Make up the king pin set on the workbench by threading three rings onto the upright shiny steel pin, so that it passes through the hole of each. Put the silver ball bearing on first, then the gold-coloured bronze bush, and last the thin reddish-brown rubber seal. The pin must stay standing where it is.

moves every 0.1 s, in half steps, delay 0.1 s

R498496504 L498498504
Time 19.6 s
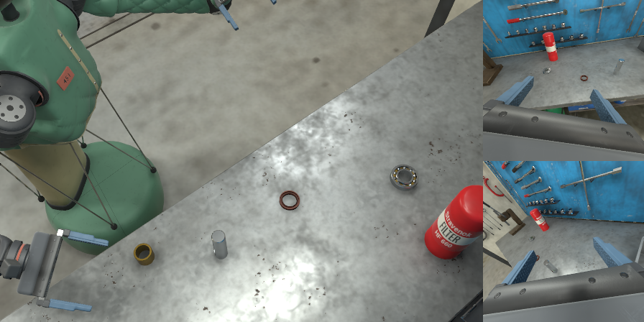C560 R431720321593534490483518403110e255698350 L508724495554539425416532457110e474805607

L505502497500498500500
L517510490498496501500
R498496501 L538526474498494504500
L559544459498490508500
L574554448498486508500
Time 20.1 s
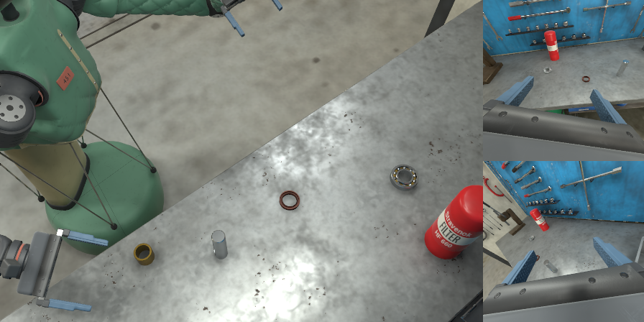C560 R430720321593534490483518403110e255698350 L514729491555540427417530454110e474807605

L579558445498484508500
L580560444498484508500e505530443
L580560444498484508494e505530436
L579558442498486508500
L579556445498486508500
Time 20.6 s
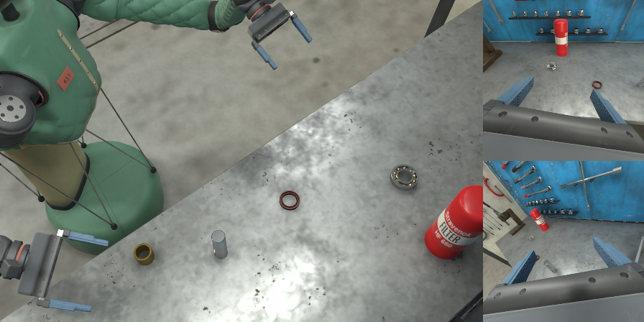C560 R431720321593534490483518403110e255698350 L535744476561544434421523443104e475813592

L580558444496484509500
L580560444495484508500
L580560444497484507500
R498496504 L580560444498484508500
L579556445498484508500
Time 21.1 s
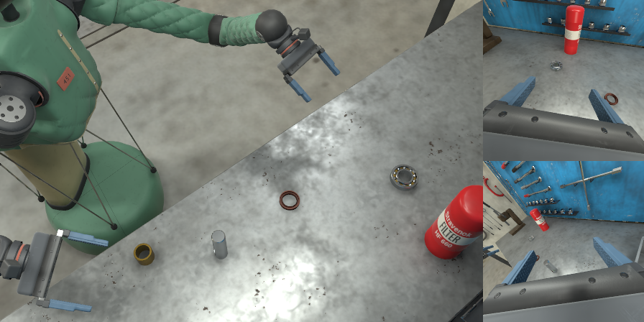C560 R431720321593534490483518403110e255698350 L556761460566548441428516432104e476817578

L580558444498484508500e504506422
L579556445497484507500
L579558442496484509500
L579556445498484508500
L579558445498484508500
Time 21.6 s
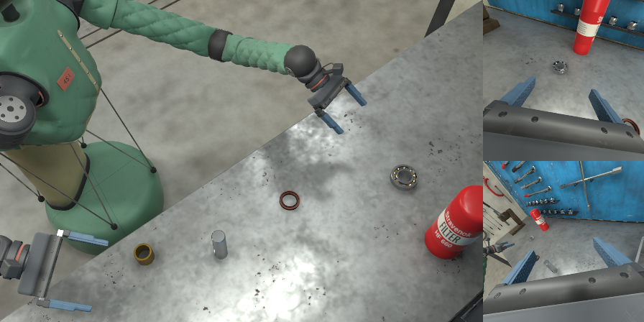C560 R431720321593534490483518403110e255698351 L577776445569552449437508423104e478817560

L580560444497484507500e516458438
L579556445495486508500e527434453
L581554448496486509500e529422447
L578556448498486508500e522422433
L574552448497486507500e519420423
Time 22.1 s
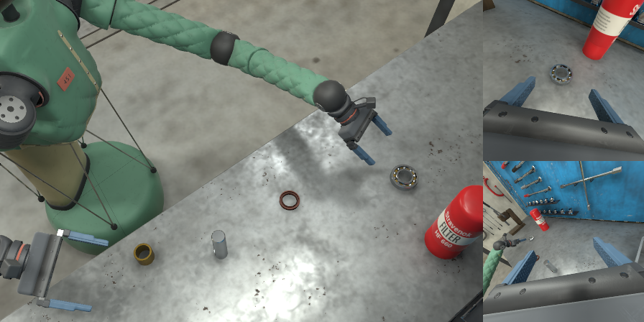C560 R431720321593534489483518403110e254698351 L599793429570557457447502415104e482805546

L567544457498490504500e511426423
L552532470499494503500e503444428
L532516483
L516506492
hold
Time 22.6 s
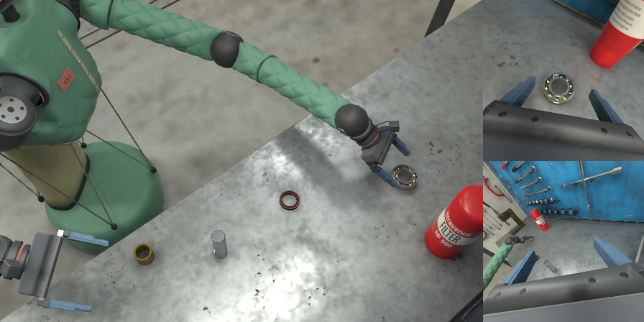C560 R431720321593534490483518403110e254698351 L613803420571559462452500412104e485790530

hold
hold
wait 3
L497494502
L496492505
L496492505
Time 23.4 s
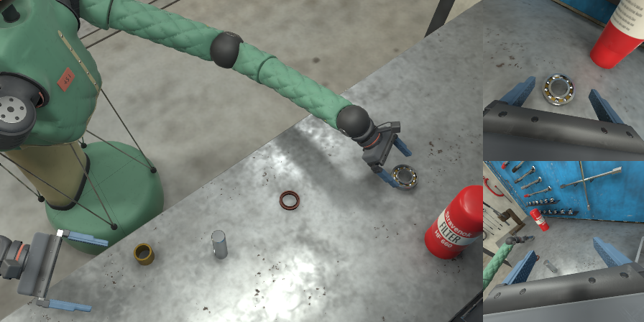C560 R431720321593534490483518403110e254698351 L613803420571559461452500412104e485790529

hold
hold
L507508500
L518522498
L521534496
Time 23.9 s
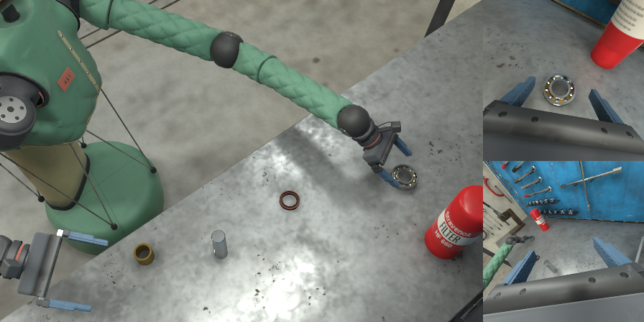C560 R431720321593534490483518403110e254698351 L614804420571559461452500412104e485790529

L517538497499500498500
L510532501
L503518501
L499506503
hold
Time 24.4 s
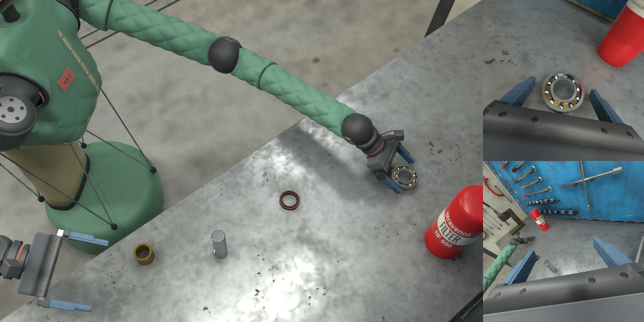C560 R431720321593534490483518403110e254698351 L618812419571558461452500412104e483790524

hold
L497496502500500500460
L497496502500500500460
L497496502500500500460
L497494502500500500460
L498494504500500500490
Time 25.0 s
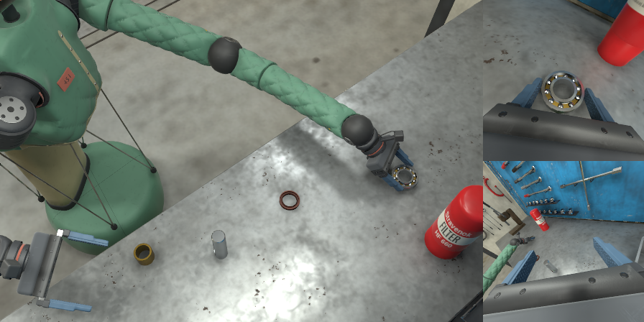C560 R431720321593534490483518403110e254698351 L618813419571558461452500412080e483790524

L498494504500500500490
L497494502500500500490
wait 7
L495494503
hold
hold
hold
L494480501
L488464500
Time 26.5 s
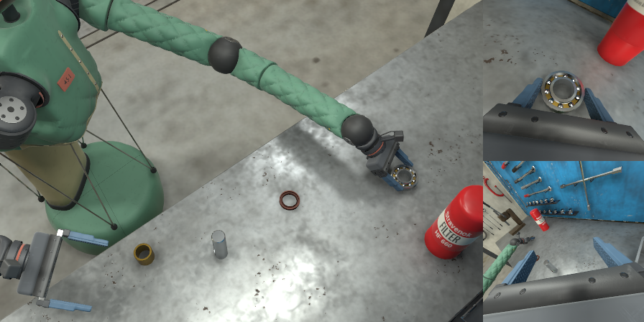C560 R431720321593534490483518403110e254698351 L618813419571559461452500412080e483790524

L469442491499504498500
L446428481497510499500
L423424470498516501500
L410430464500520500500
L398438457500522500500
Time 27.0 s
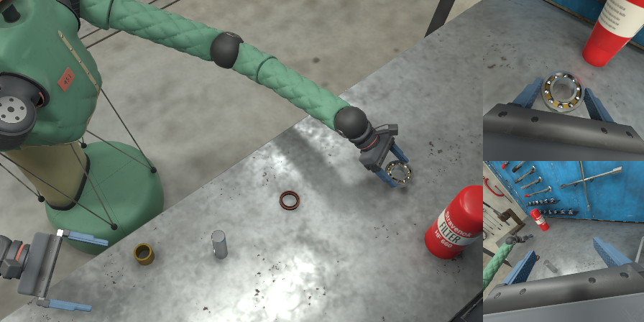C560 R431720321593534490483518403110e254698351 L608800415569559457447500415080e485790530

L397446458500522500500e497516507
L393450455500524500500
L391454456498524501500
L390454455498522501500
L391460456500522500500
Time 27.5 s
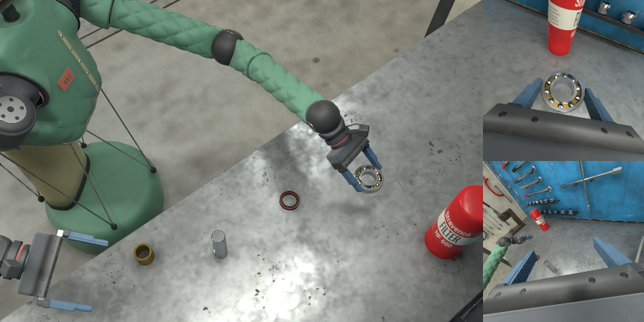C560 R431720321593534490483518403110e254698351 L581787403559559444431500427080e485794536

L390462455499522498500
L388466456498522501500
L386468455498524501500
L385470453500524500500
L386472455500524500500
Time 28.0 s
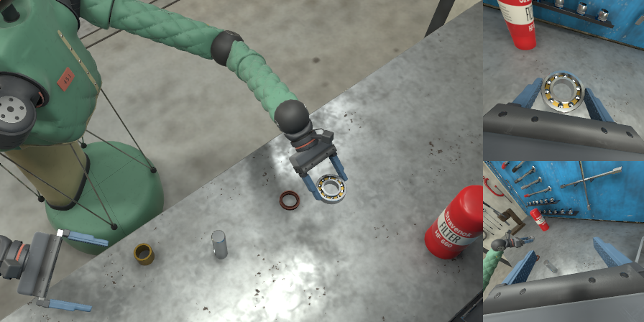C560 R431720321593534490483518403110e254698351 L553778392547559434419500442080e485796536

L386474455500522500500
L386476455498522501500e489512467
L386478455498522501500
L383480454500524500500
L384482456499524498500
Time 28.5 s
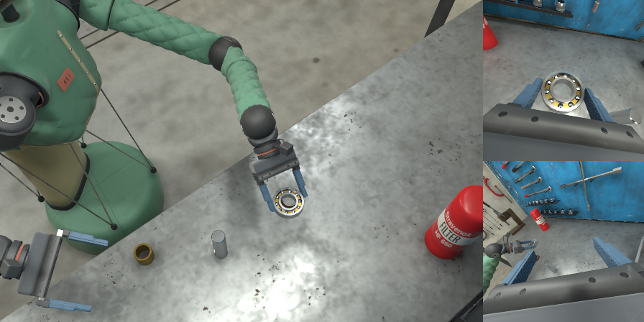C560 R431720321593534490483518403110e254698351 L524773380533559426409499459080e483797531

L384486456498522501500
L384492456498522501500
L393500460500516500500
L399506461500510500500
L421512471e480522463
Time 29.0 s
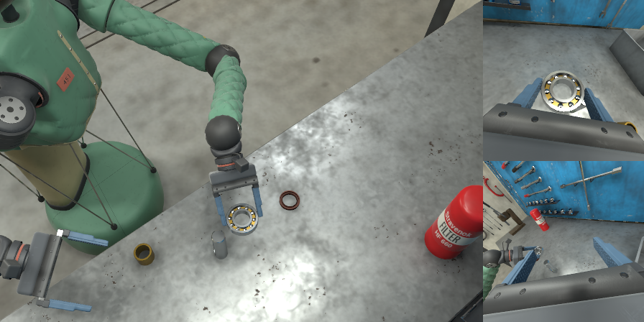C560 R431720321593534490483518403110e255698351 L495772368519559421403500477080e480798523

L442516482
L467518492
L484512496499502498500
L493508500
L497504502
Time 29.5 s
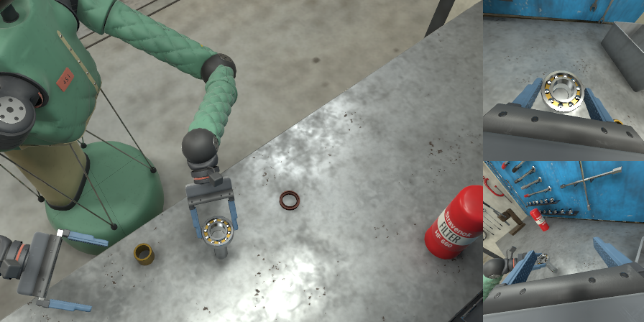C560 R431720321593534490483518403110e255697351 L482776363517559421402500479080e477803518

hold
hold
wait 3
L499496503
L500496504
hold
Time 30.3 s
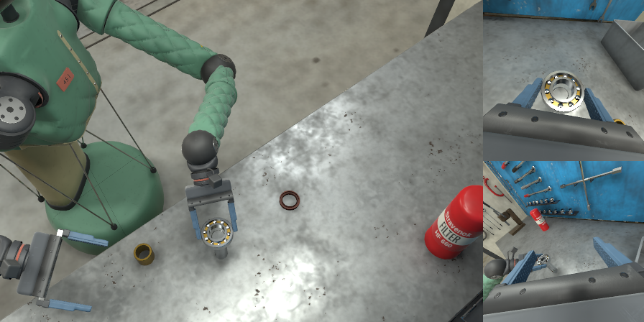C560 R431720321593534490483518403110e255697351 L482778363517559421402500479080e477803518

L498496504498500501500
hold
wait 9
L497494502
hold
hold
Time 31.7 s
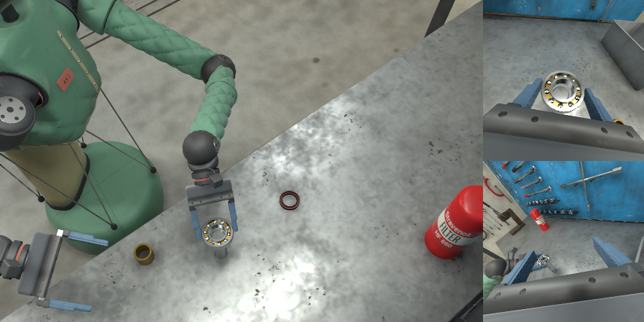C560 R431720321593534490483518403110e255697351 L482778363517559421402499479080e477804518

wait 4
L499496503
L500500504
L500504504
L499506503
L499506503
L498506504
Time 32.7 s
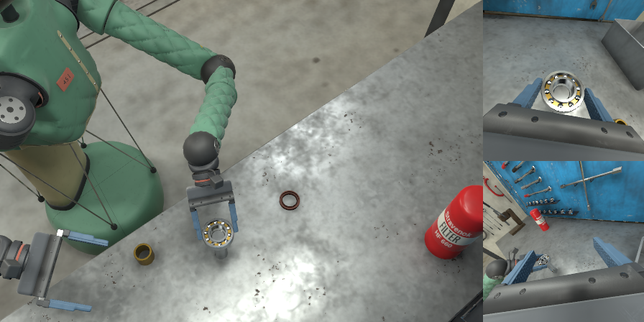C560 R431720321593534490483518403110e255697351 L482780363517559421402499479080e477805519

L498502504
hold
hold
L497504502
L497514502
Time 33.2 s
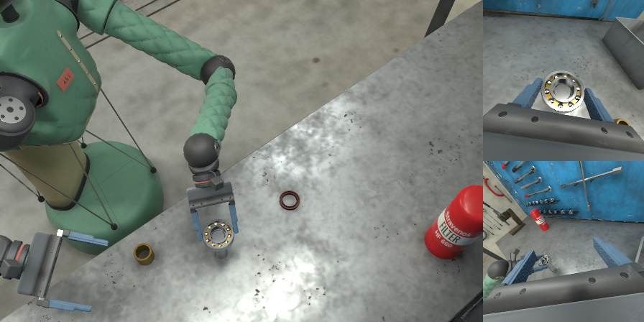C560 R431720321593534490483518403110e255697351 L482781363517559421402499479080e476806519

L499528503
L499538503
L498548504
L497550502
L497552502
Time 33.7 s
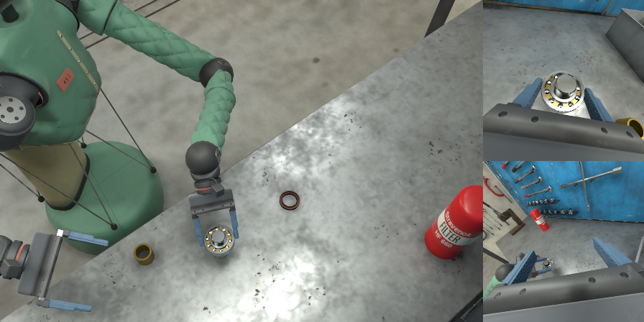C560 R431720321593534490483518403110e255697351 L482792363517558421402500479080e475811521

L497554502
L499554503
L499552503
L498546504
L498540504
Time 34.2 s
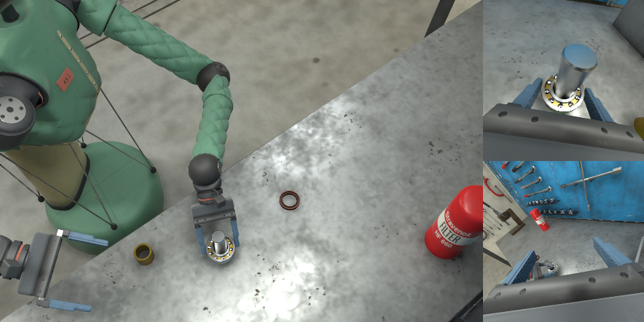C560 R431720321593534490483518403110e255697351 L482807363517558421402499479080e471819524

L498526504
L498514501
L497502502
hold
hold
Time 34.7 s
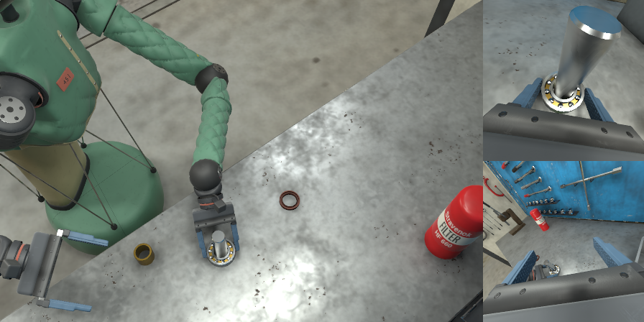C560 R431720321593534490483518403110e255697351 L482813363517558421402500479080e470823525

hold
L498496501500500500518
hold
hold
L499498503
hold
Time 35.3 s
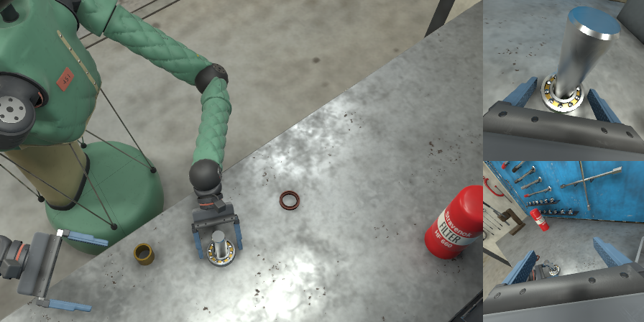C560 R431720321593534490483518403110e255697351 L482813363517559421402500479098e470822525

hold
hold
L495488515
L488476531
L475458551500498500500
L457446564
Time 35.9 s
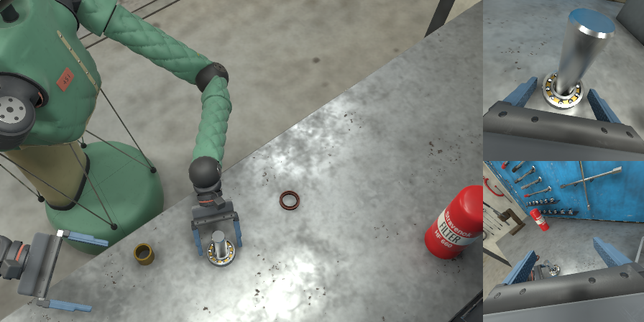C560 R431720321593534490483518403110e255697351 L481811365517559421402500479098e470823527

L436440560503496501500
L417440544503494501476
L405448518503492501500
R498498501 L396456503504492500500
L393466486505492501500
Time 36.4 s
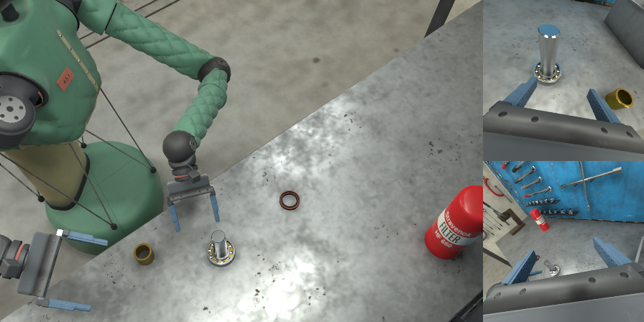C560 R430720321593534490483518403110e255698351 L464798377520560422403499475087e472822531

L394474476505492501500
L395484466503492501500
L399494461503494501500e484474421
L414508463503494501500e497460438
L432518469503496501500e505452455
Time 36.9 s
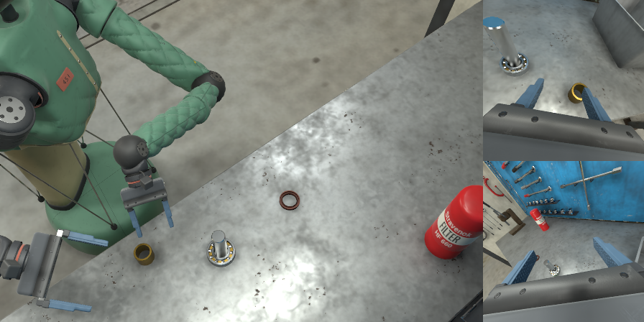C560 R430720321593534490483518403110e255697351 L438793370525562426405500468074e468818513

L461524482e507466477
R500496504 L479520492500498500500e509474492
L493512500e506488499
L497502502
hold
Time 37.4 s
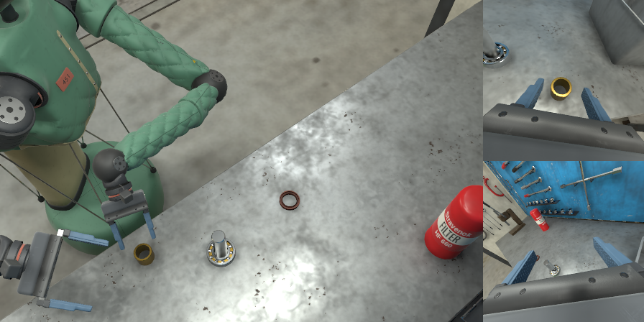C560 R431720321593534490483518403110e255696351 L428798365527563427406500465074e470810507

R497496502
hold
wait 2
L498496501
hold
hold
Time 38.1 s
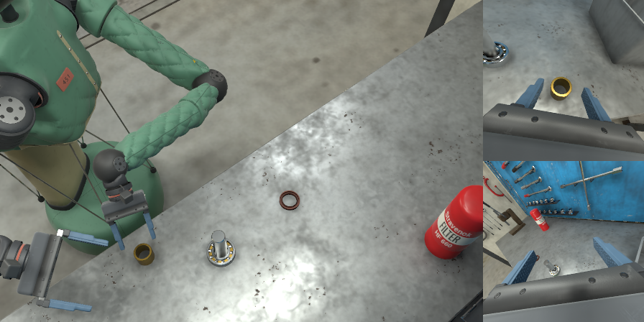C560 R431720321593534490483518403110e255697351 L428798365527563428406500465074e470810507

hold
L502506496500502500500
L505516490
L507530484
L506538482
L505540485
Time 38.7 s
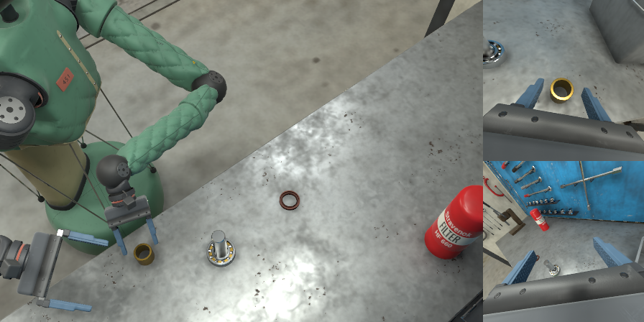C560 R431720321593534490483518403110e255697351 L429803362526564427406500466074e469811507

L502534492
L501522497
L498512501
hold
hold
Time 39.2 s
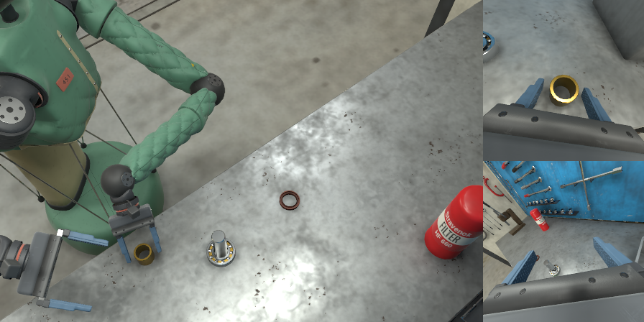C560 R431720321593534490483518403110e255697351 L430810361526564427406500466074e468815508

hold
L499498503500500500460
L499498503500500500460
L499496503500500500460
L498496501500500500460
L498496501500500500460
L497496502500500500490
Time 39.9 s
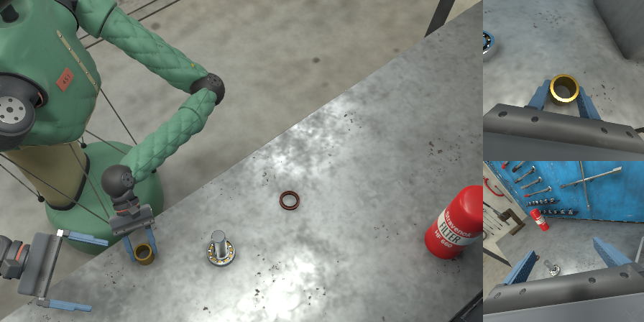C560 R431720321593534490483518403110e255697351 L430811361526564428406500466050e468815508

L497496502500502500490
L497496502500502500490
L499496503500500500500
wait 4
L499484503
L501468502
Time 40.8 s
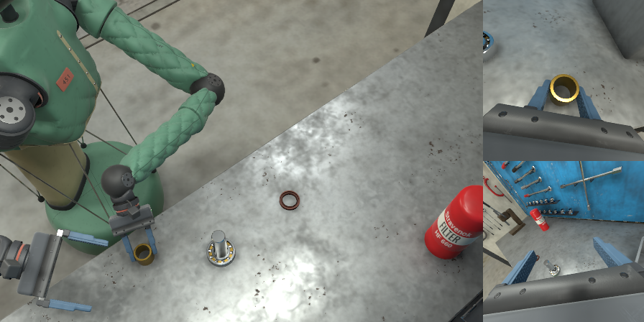C560 R431720321593534490483518403110e255697351 L430810361526564428406500466050e468815508

L507442503500496500500
L516418504499494498500
L531404505499492498500
L548402506500490500500
L564408505498488501500
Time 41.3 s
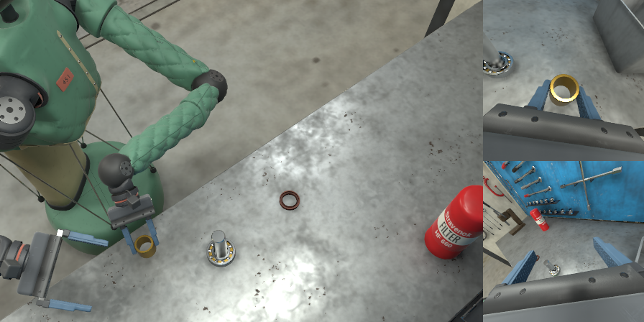C560 R431720321593534490483518403110e255697351 L435793361529564429407500462050e470807505

L577416507500488500500e531424505
L584428507499488498500e539410518
L593436506499488498500e531424516
L599450508499490498500
L601462508500490500500
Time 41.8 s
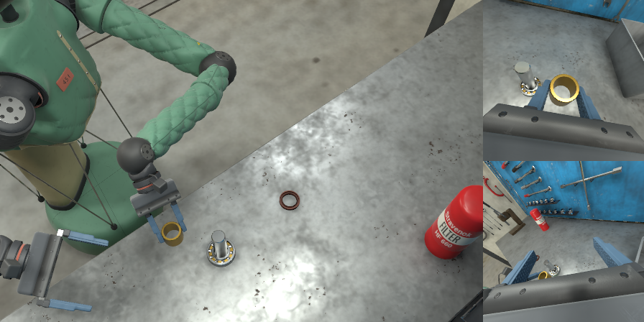C560 R431720321593534490483518403110e255697351 L457775362537564432412500453050e478788507

L601476508498490501500
L591490507497490499500
L572502507
L547512504
L524516504
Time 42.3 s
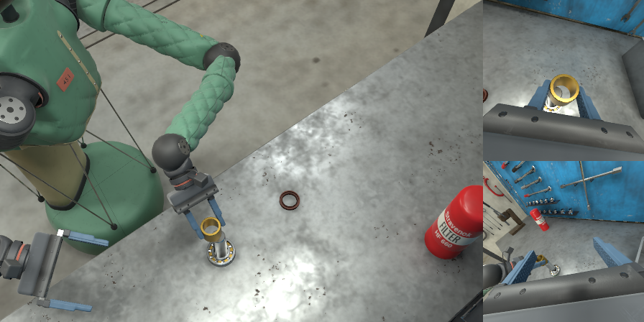C560 R431720321593534490483518403110e255697351 L480772363541564435416500446050e481784513

L509512504
L502506503
L499502503
L499500503500500500500
hold
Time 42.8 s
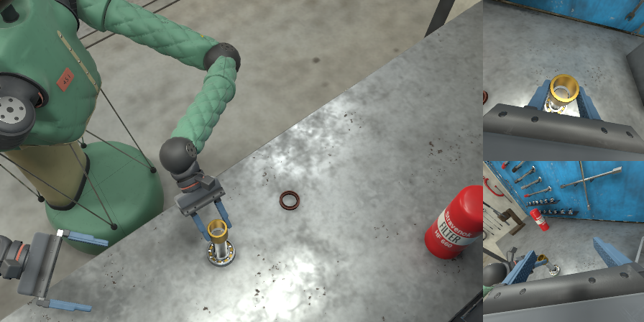C560 R431720321593534490483518403110e255697351 L483776363541563435416500446050e481787514

hold
L497494502
hold
hold
L498494504
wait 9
L497498502
L497500502
L497504502
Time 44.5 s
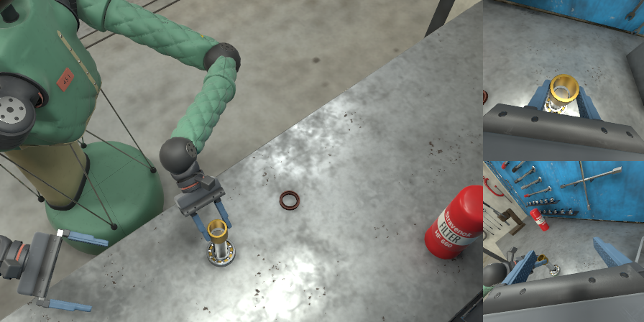C560 R431720321593534490483518403110e255697351 L483776363541564435416500447050e481787514

L497506502
L497506502
L498506504
L498504504
hold
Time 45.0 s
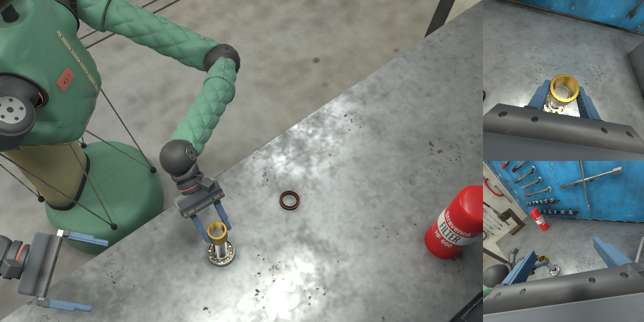C560 R431720321593534490483518403110e255697351 L482779363541564435416500447050e481788515

hold
hold
L498504501
L499516503
L499530503
L499540503
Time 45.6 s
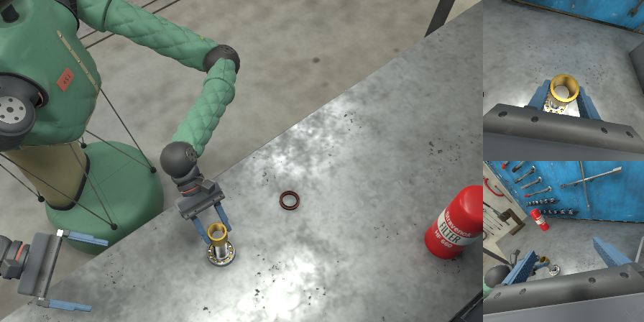C560 R431720321593534490483518403110e255697351 L483781363541564435416500447050e481790515

L498548501
L498554501
L498554504
L498554504
L498548504
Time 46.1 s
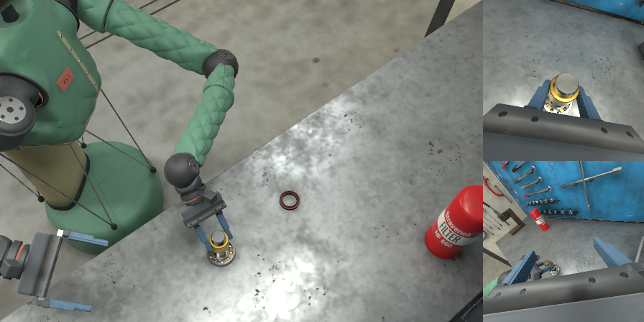C560 R431720321593534490483518403110e255697351 L483795362541564435416500447050e479797517

L498544504
L499528503
L498516501
L498504501
hold
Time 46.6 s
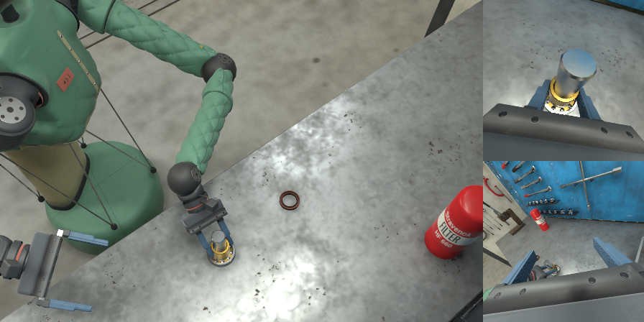C560 R431720321593534490483518403110e255697351 L483805362541564435415500447050e477803519

hold
L499498503500500500518
hold
hold
hold
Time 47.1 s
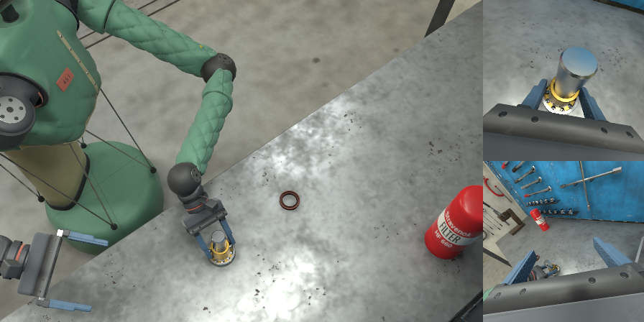C560 R431720321593534490483518403110e255697351 L483806362541564435415500447068e477803519

L497496502
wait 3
L492488514
L485476533
L485458563500498500500
L494446586500494500500
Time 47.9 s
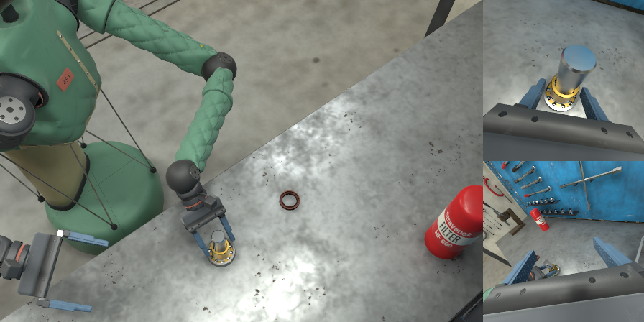C560 R431720321593534490483518403110e255697351 L481804365541564435415500447068e478803521

L521448595500490500500
L547458593499488498517
L574470586499486498500
L589482577500486500500
L603494568500484500500
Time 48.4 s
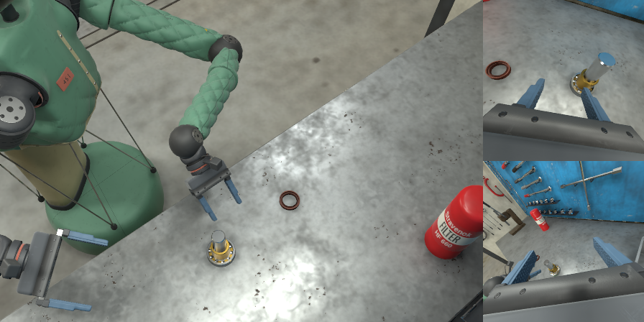C560 R430720321593534490483518403110e255697351 L489793387547563438420500440082e483801538

L605502557499484498500
R497496502 L607512552499486498500
L608518546499486498500e502500534
L592528535499488498500e500504523
L573534528499488498500
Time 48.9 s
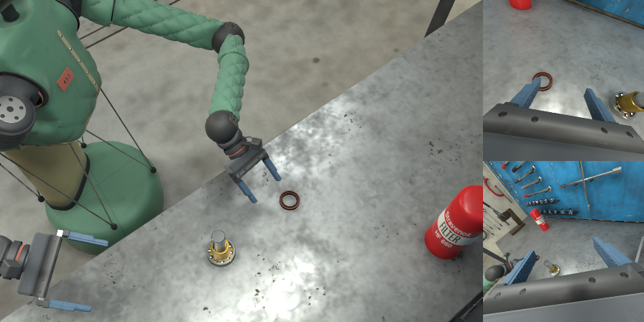C560 R431720321593534490483518403110e255698351 L517795402555562445429500430085e485800552

L546534518
L521524508
L505514504
R498496504
hold
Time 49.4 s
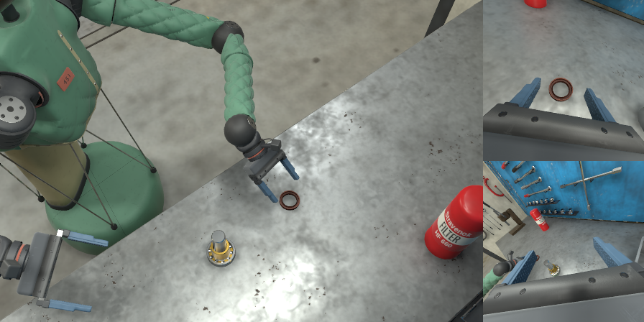C560 R431720321593534490483518403110e254698351 L528803405558562447433500426085e484803555

hold
hold
L506508494
L513520487498498501500
L517534485
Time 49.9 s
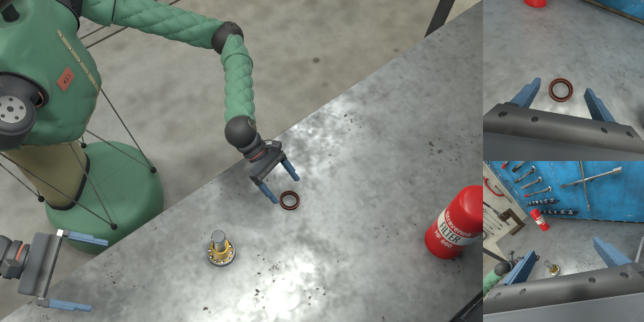C560 R430720321593534490483518403110e255698351 L529805404558562447433500426085e484803555

L514538489
L507532493
L502520499
hold
hold
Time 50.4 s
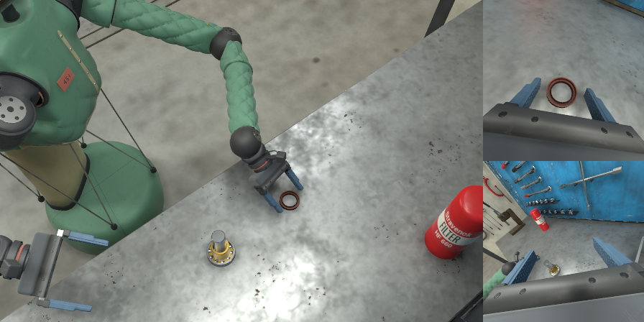C560 R431720321593534490483518403110e255698351 L532813402558562447433500425085e482807552

hold
L499498503500500500472
hold
hold
hold
hold
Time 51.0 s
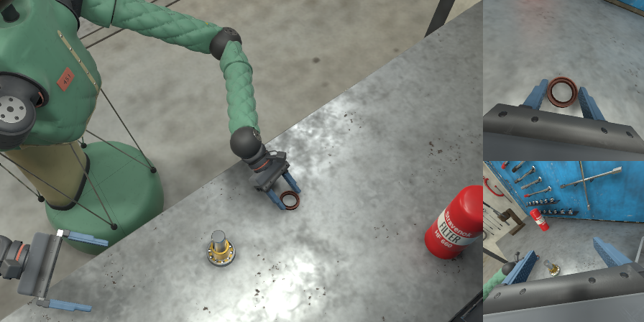C560 R431720321593534490483518403110e255698351 L532813402558562447433500425057e482808553

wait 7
L498484501
L495468499
L485440491500504500500
L471420480500508500500
L454410467499512498500
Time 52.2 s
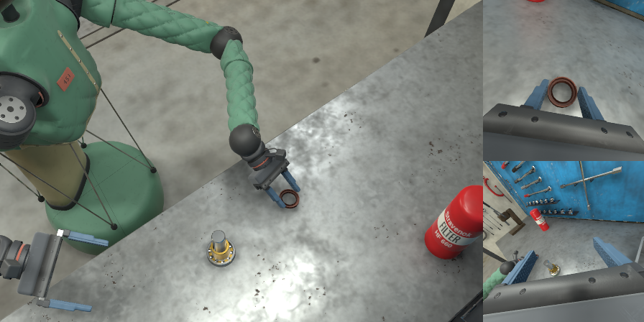C560 R431720321593534490483518403110e255698351 L531807401558562447433500426057e483805551

L440414455500514500500e512454455
L430420447500514500500
L425426443500514500500
L417436438500514500500
L416442436500512500500
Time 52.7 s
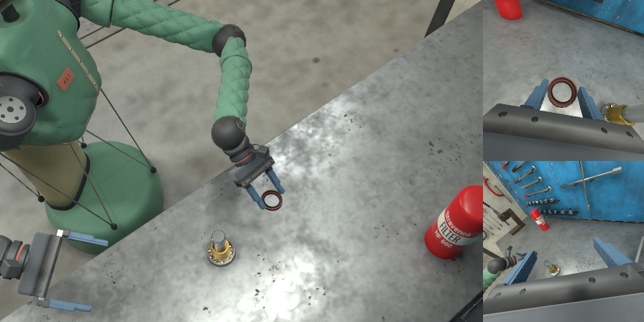C560 R431720321593534490483518403110e255698351 L516787389551562441424500434057e486794541

L413450434500512500500
L413456434500514500500
L410468433500514500500
L420482441500512500500
L435496451
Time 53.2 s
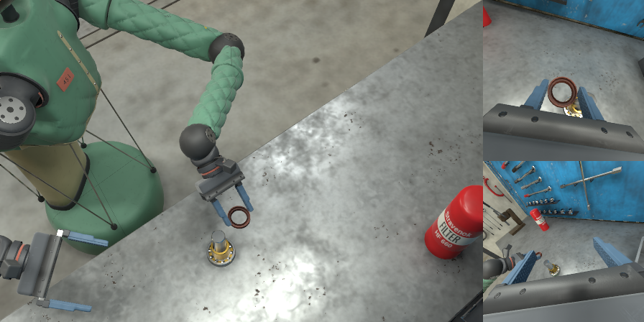C560 R431720321593534490483518403110e255698351 L494775371544562435417500444057e484787524

L454506467
L471512483
L484512493
L495508499
L496506500
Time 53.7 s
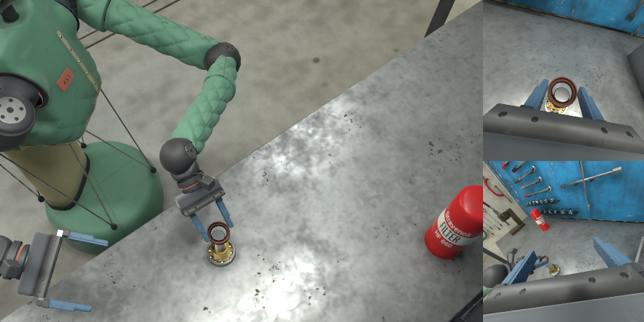C560 R431720321593534490483518403110e255697351 L483777363542562434416500446057e481787515

hold
hold
hold
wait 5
L499500503
L498504504
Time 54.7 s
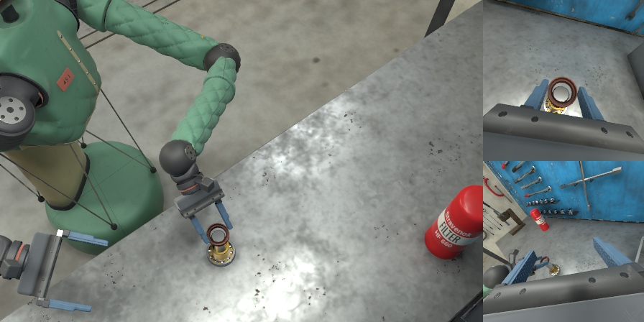C560 R430720321593534490483518403110e255698351 L483779363542562434416500446057e481788515

L498506504
L498506504
L499506503
L499504503
L498500501
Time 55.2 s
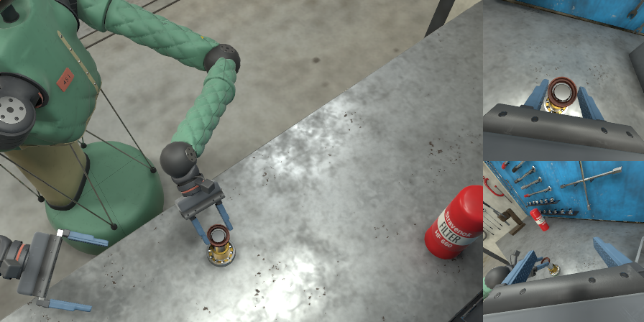C560 R431720321593534490483518403110e255697351 L483781363542562434416500446057e481790516

hold
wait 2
L498502504
L498510504
L498524504
L498532504
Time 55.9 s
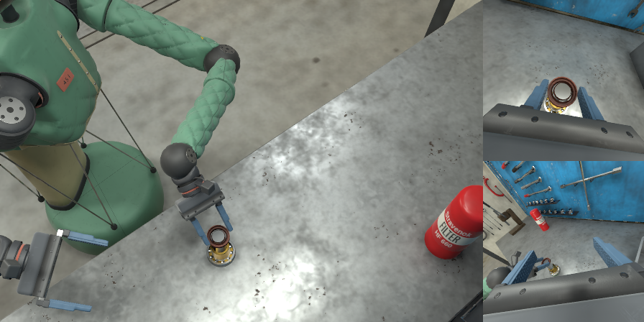C560 R431720321593534490483518403110e255697351 L483783363542562434416500446057e481791516

L498542504
L499544503
L499542503
L499532503
L497522502
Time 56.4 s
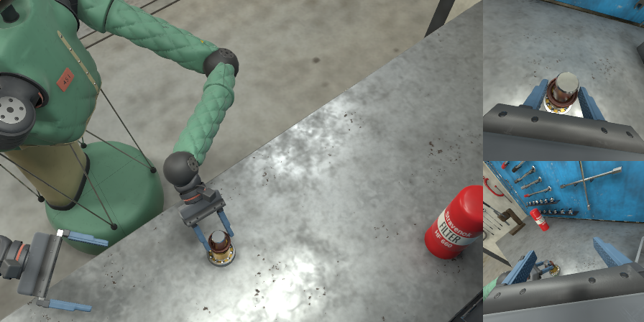C560 R431720321593534490483518403110e255697351 L483794363542562434416500446059e480797518

L497512502
L499504503
L499498503
hold
hold
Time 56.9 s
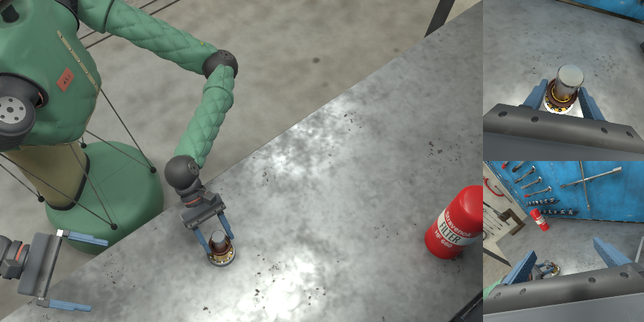C560 R430720321593534490483518403110e255697351 L482798363542562434416500446059e479799519

L498496501499500498519
hold
hold
hold
hold
hold
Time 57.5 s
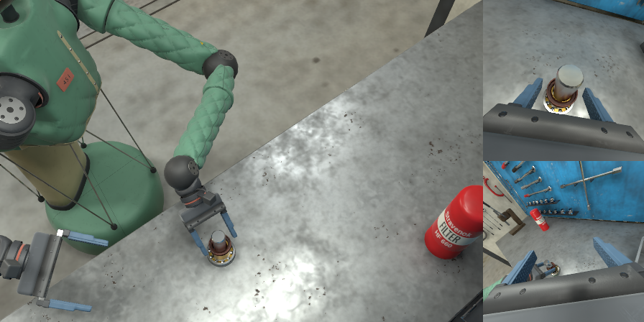C560 R431720321593534490483518403110e255697351 L482798363542562434416500446078e479799519

L491488515
L481476530
L468454550501500502500
L457434564
L456416569501500502500
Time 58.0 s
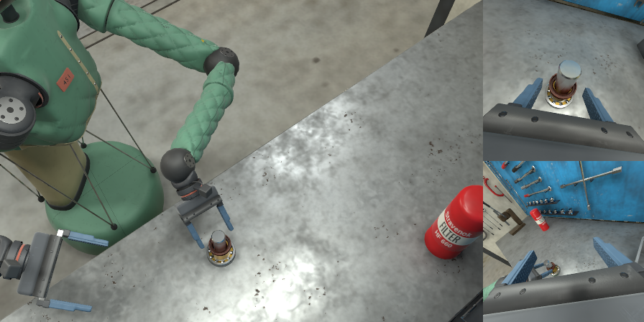C560 R431720321593534490483518403110e255698351 L479793368542562434416500446078e480798522

L458412566504500502500
L462418556
L466430549504500502500
L475452539
L482474528
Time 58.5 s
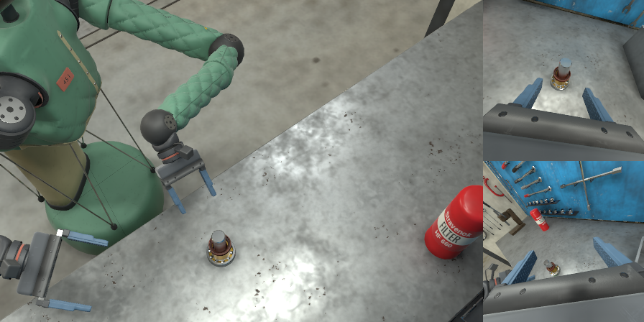C560 R430720321593534490483518403110e255698351 L469774384541564435416500446078e485789528

L489488516
hold
hold
hold
hold
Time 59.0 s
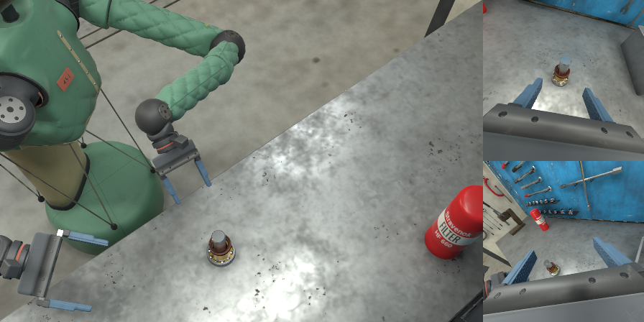C560 R431720321593534490483518403110e255698351 L467770387541564435416500446078e485788529

hold
hold
hold
hold
hold
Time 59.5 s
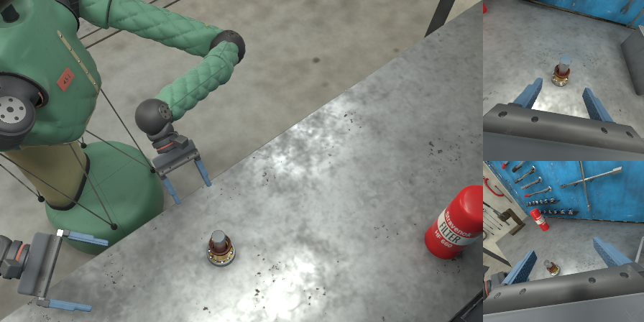C560 R431720321593534490483518403110e255698351 L467770387541564435416500446078e485788529

done
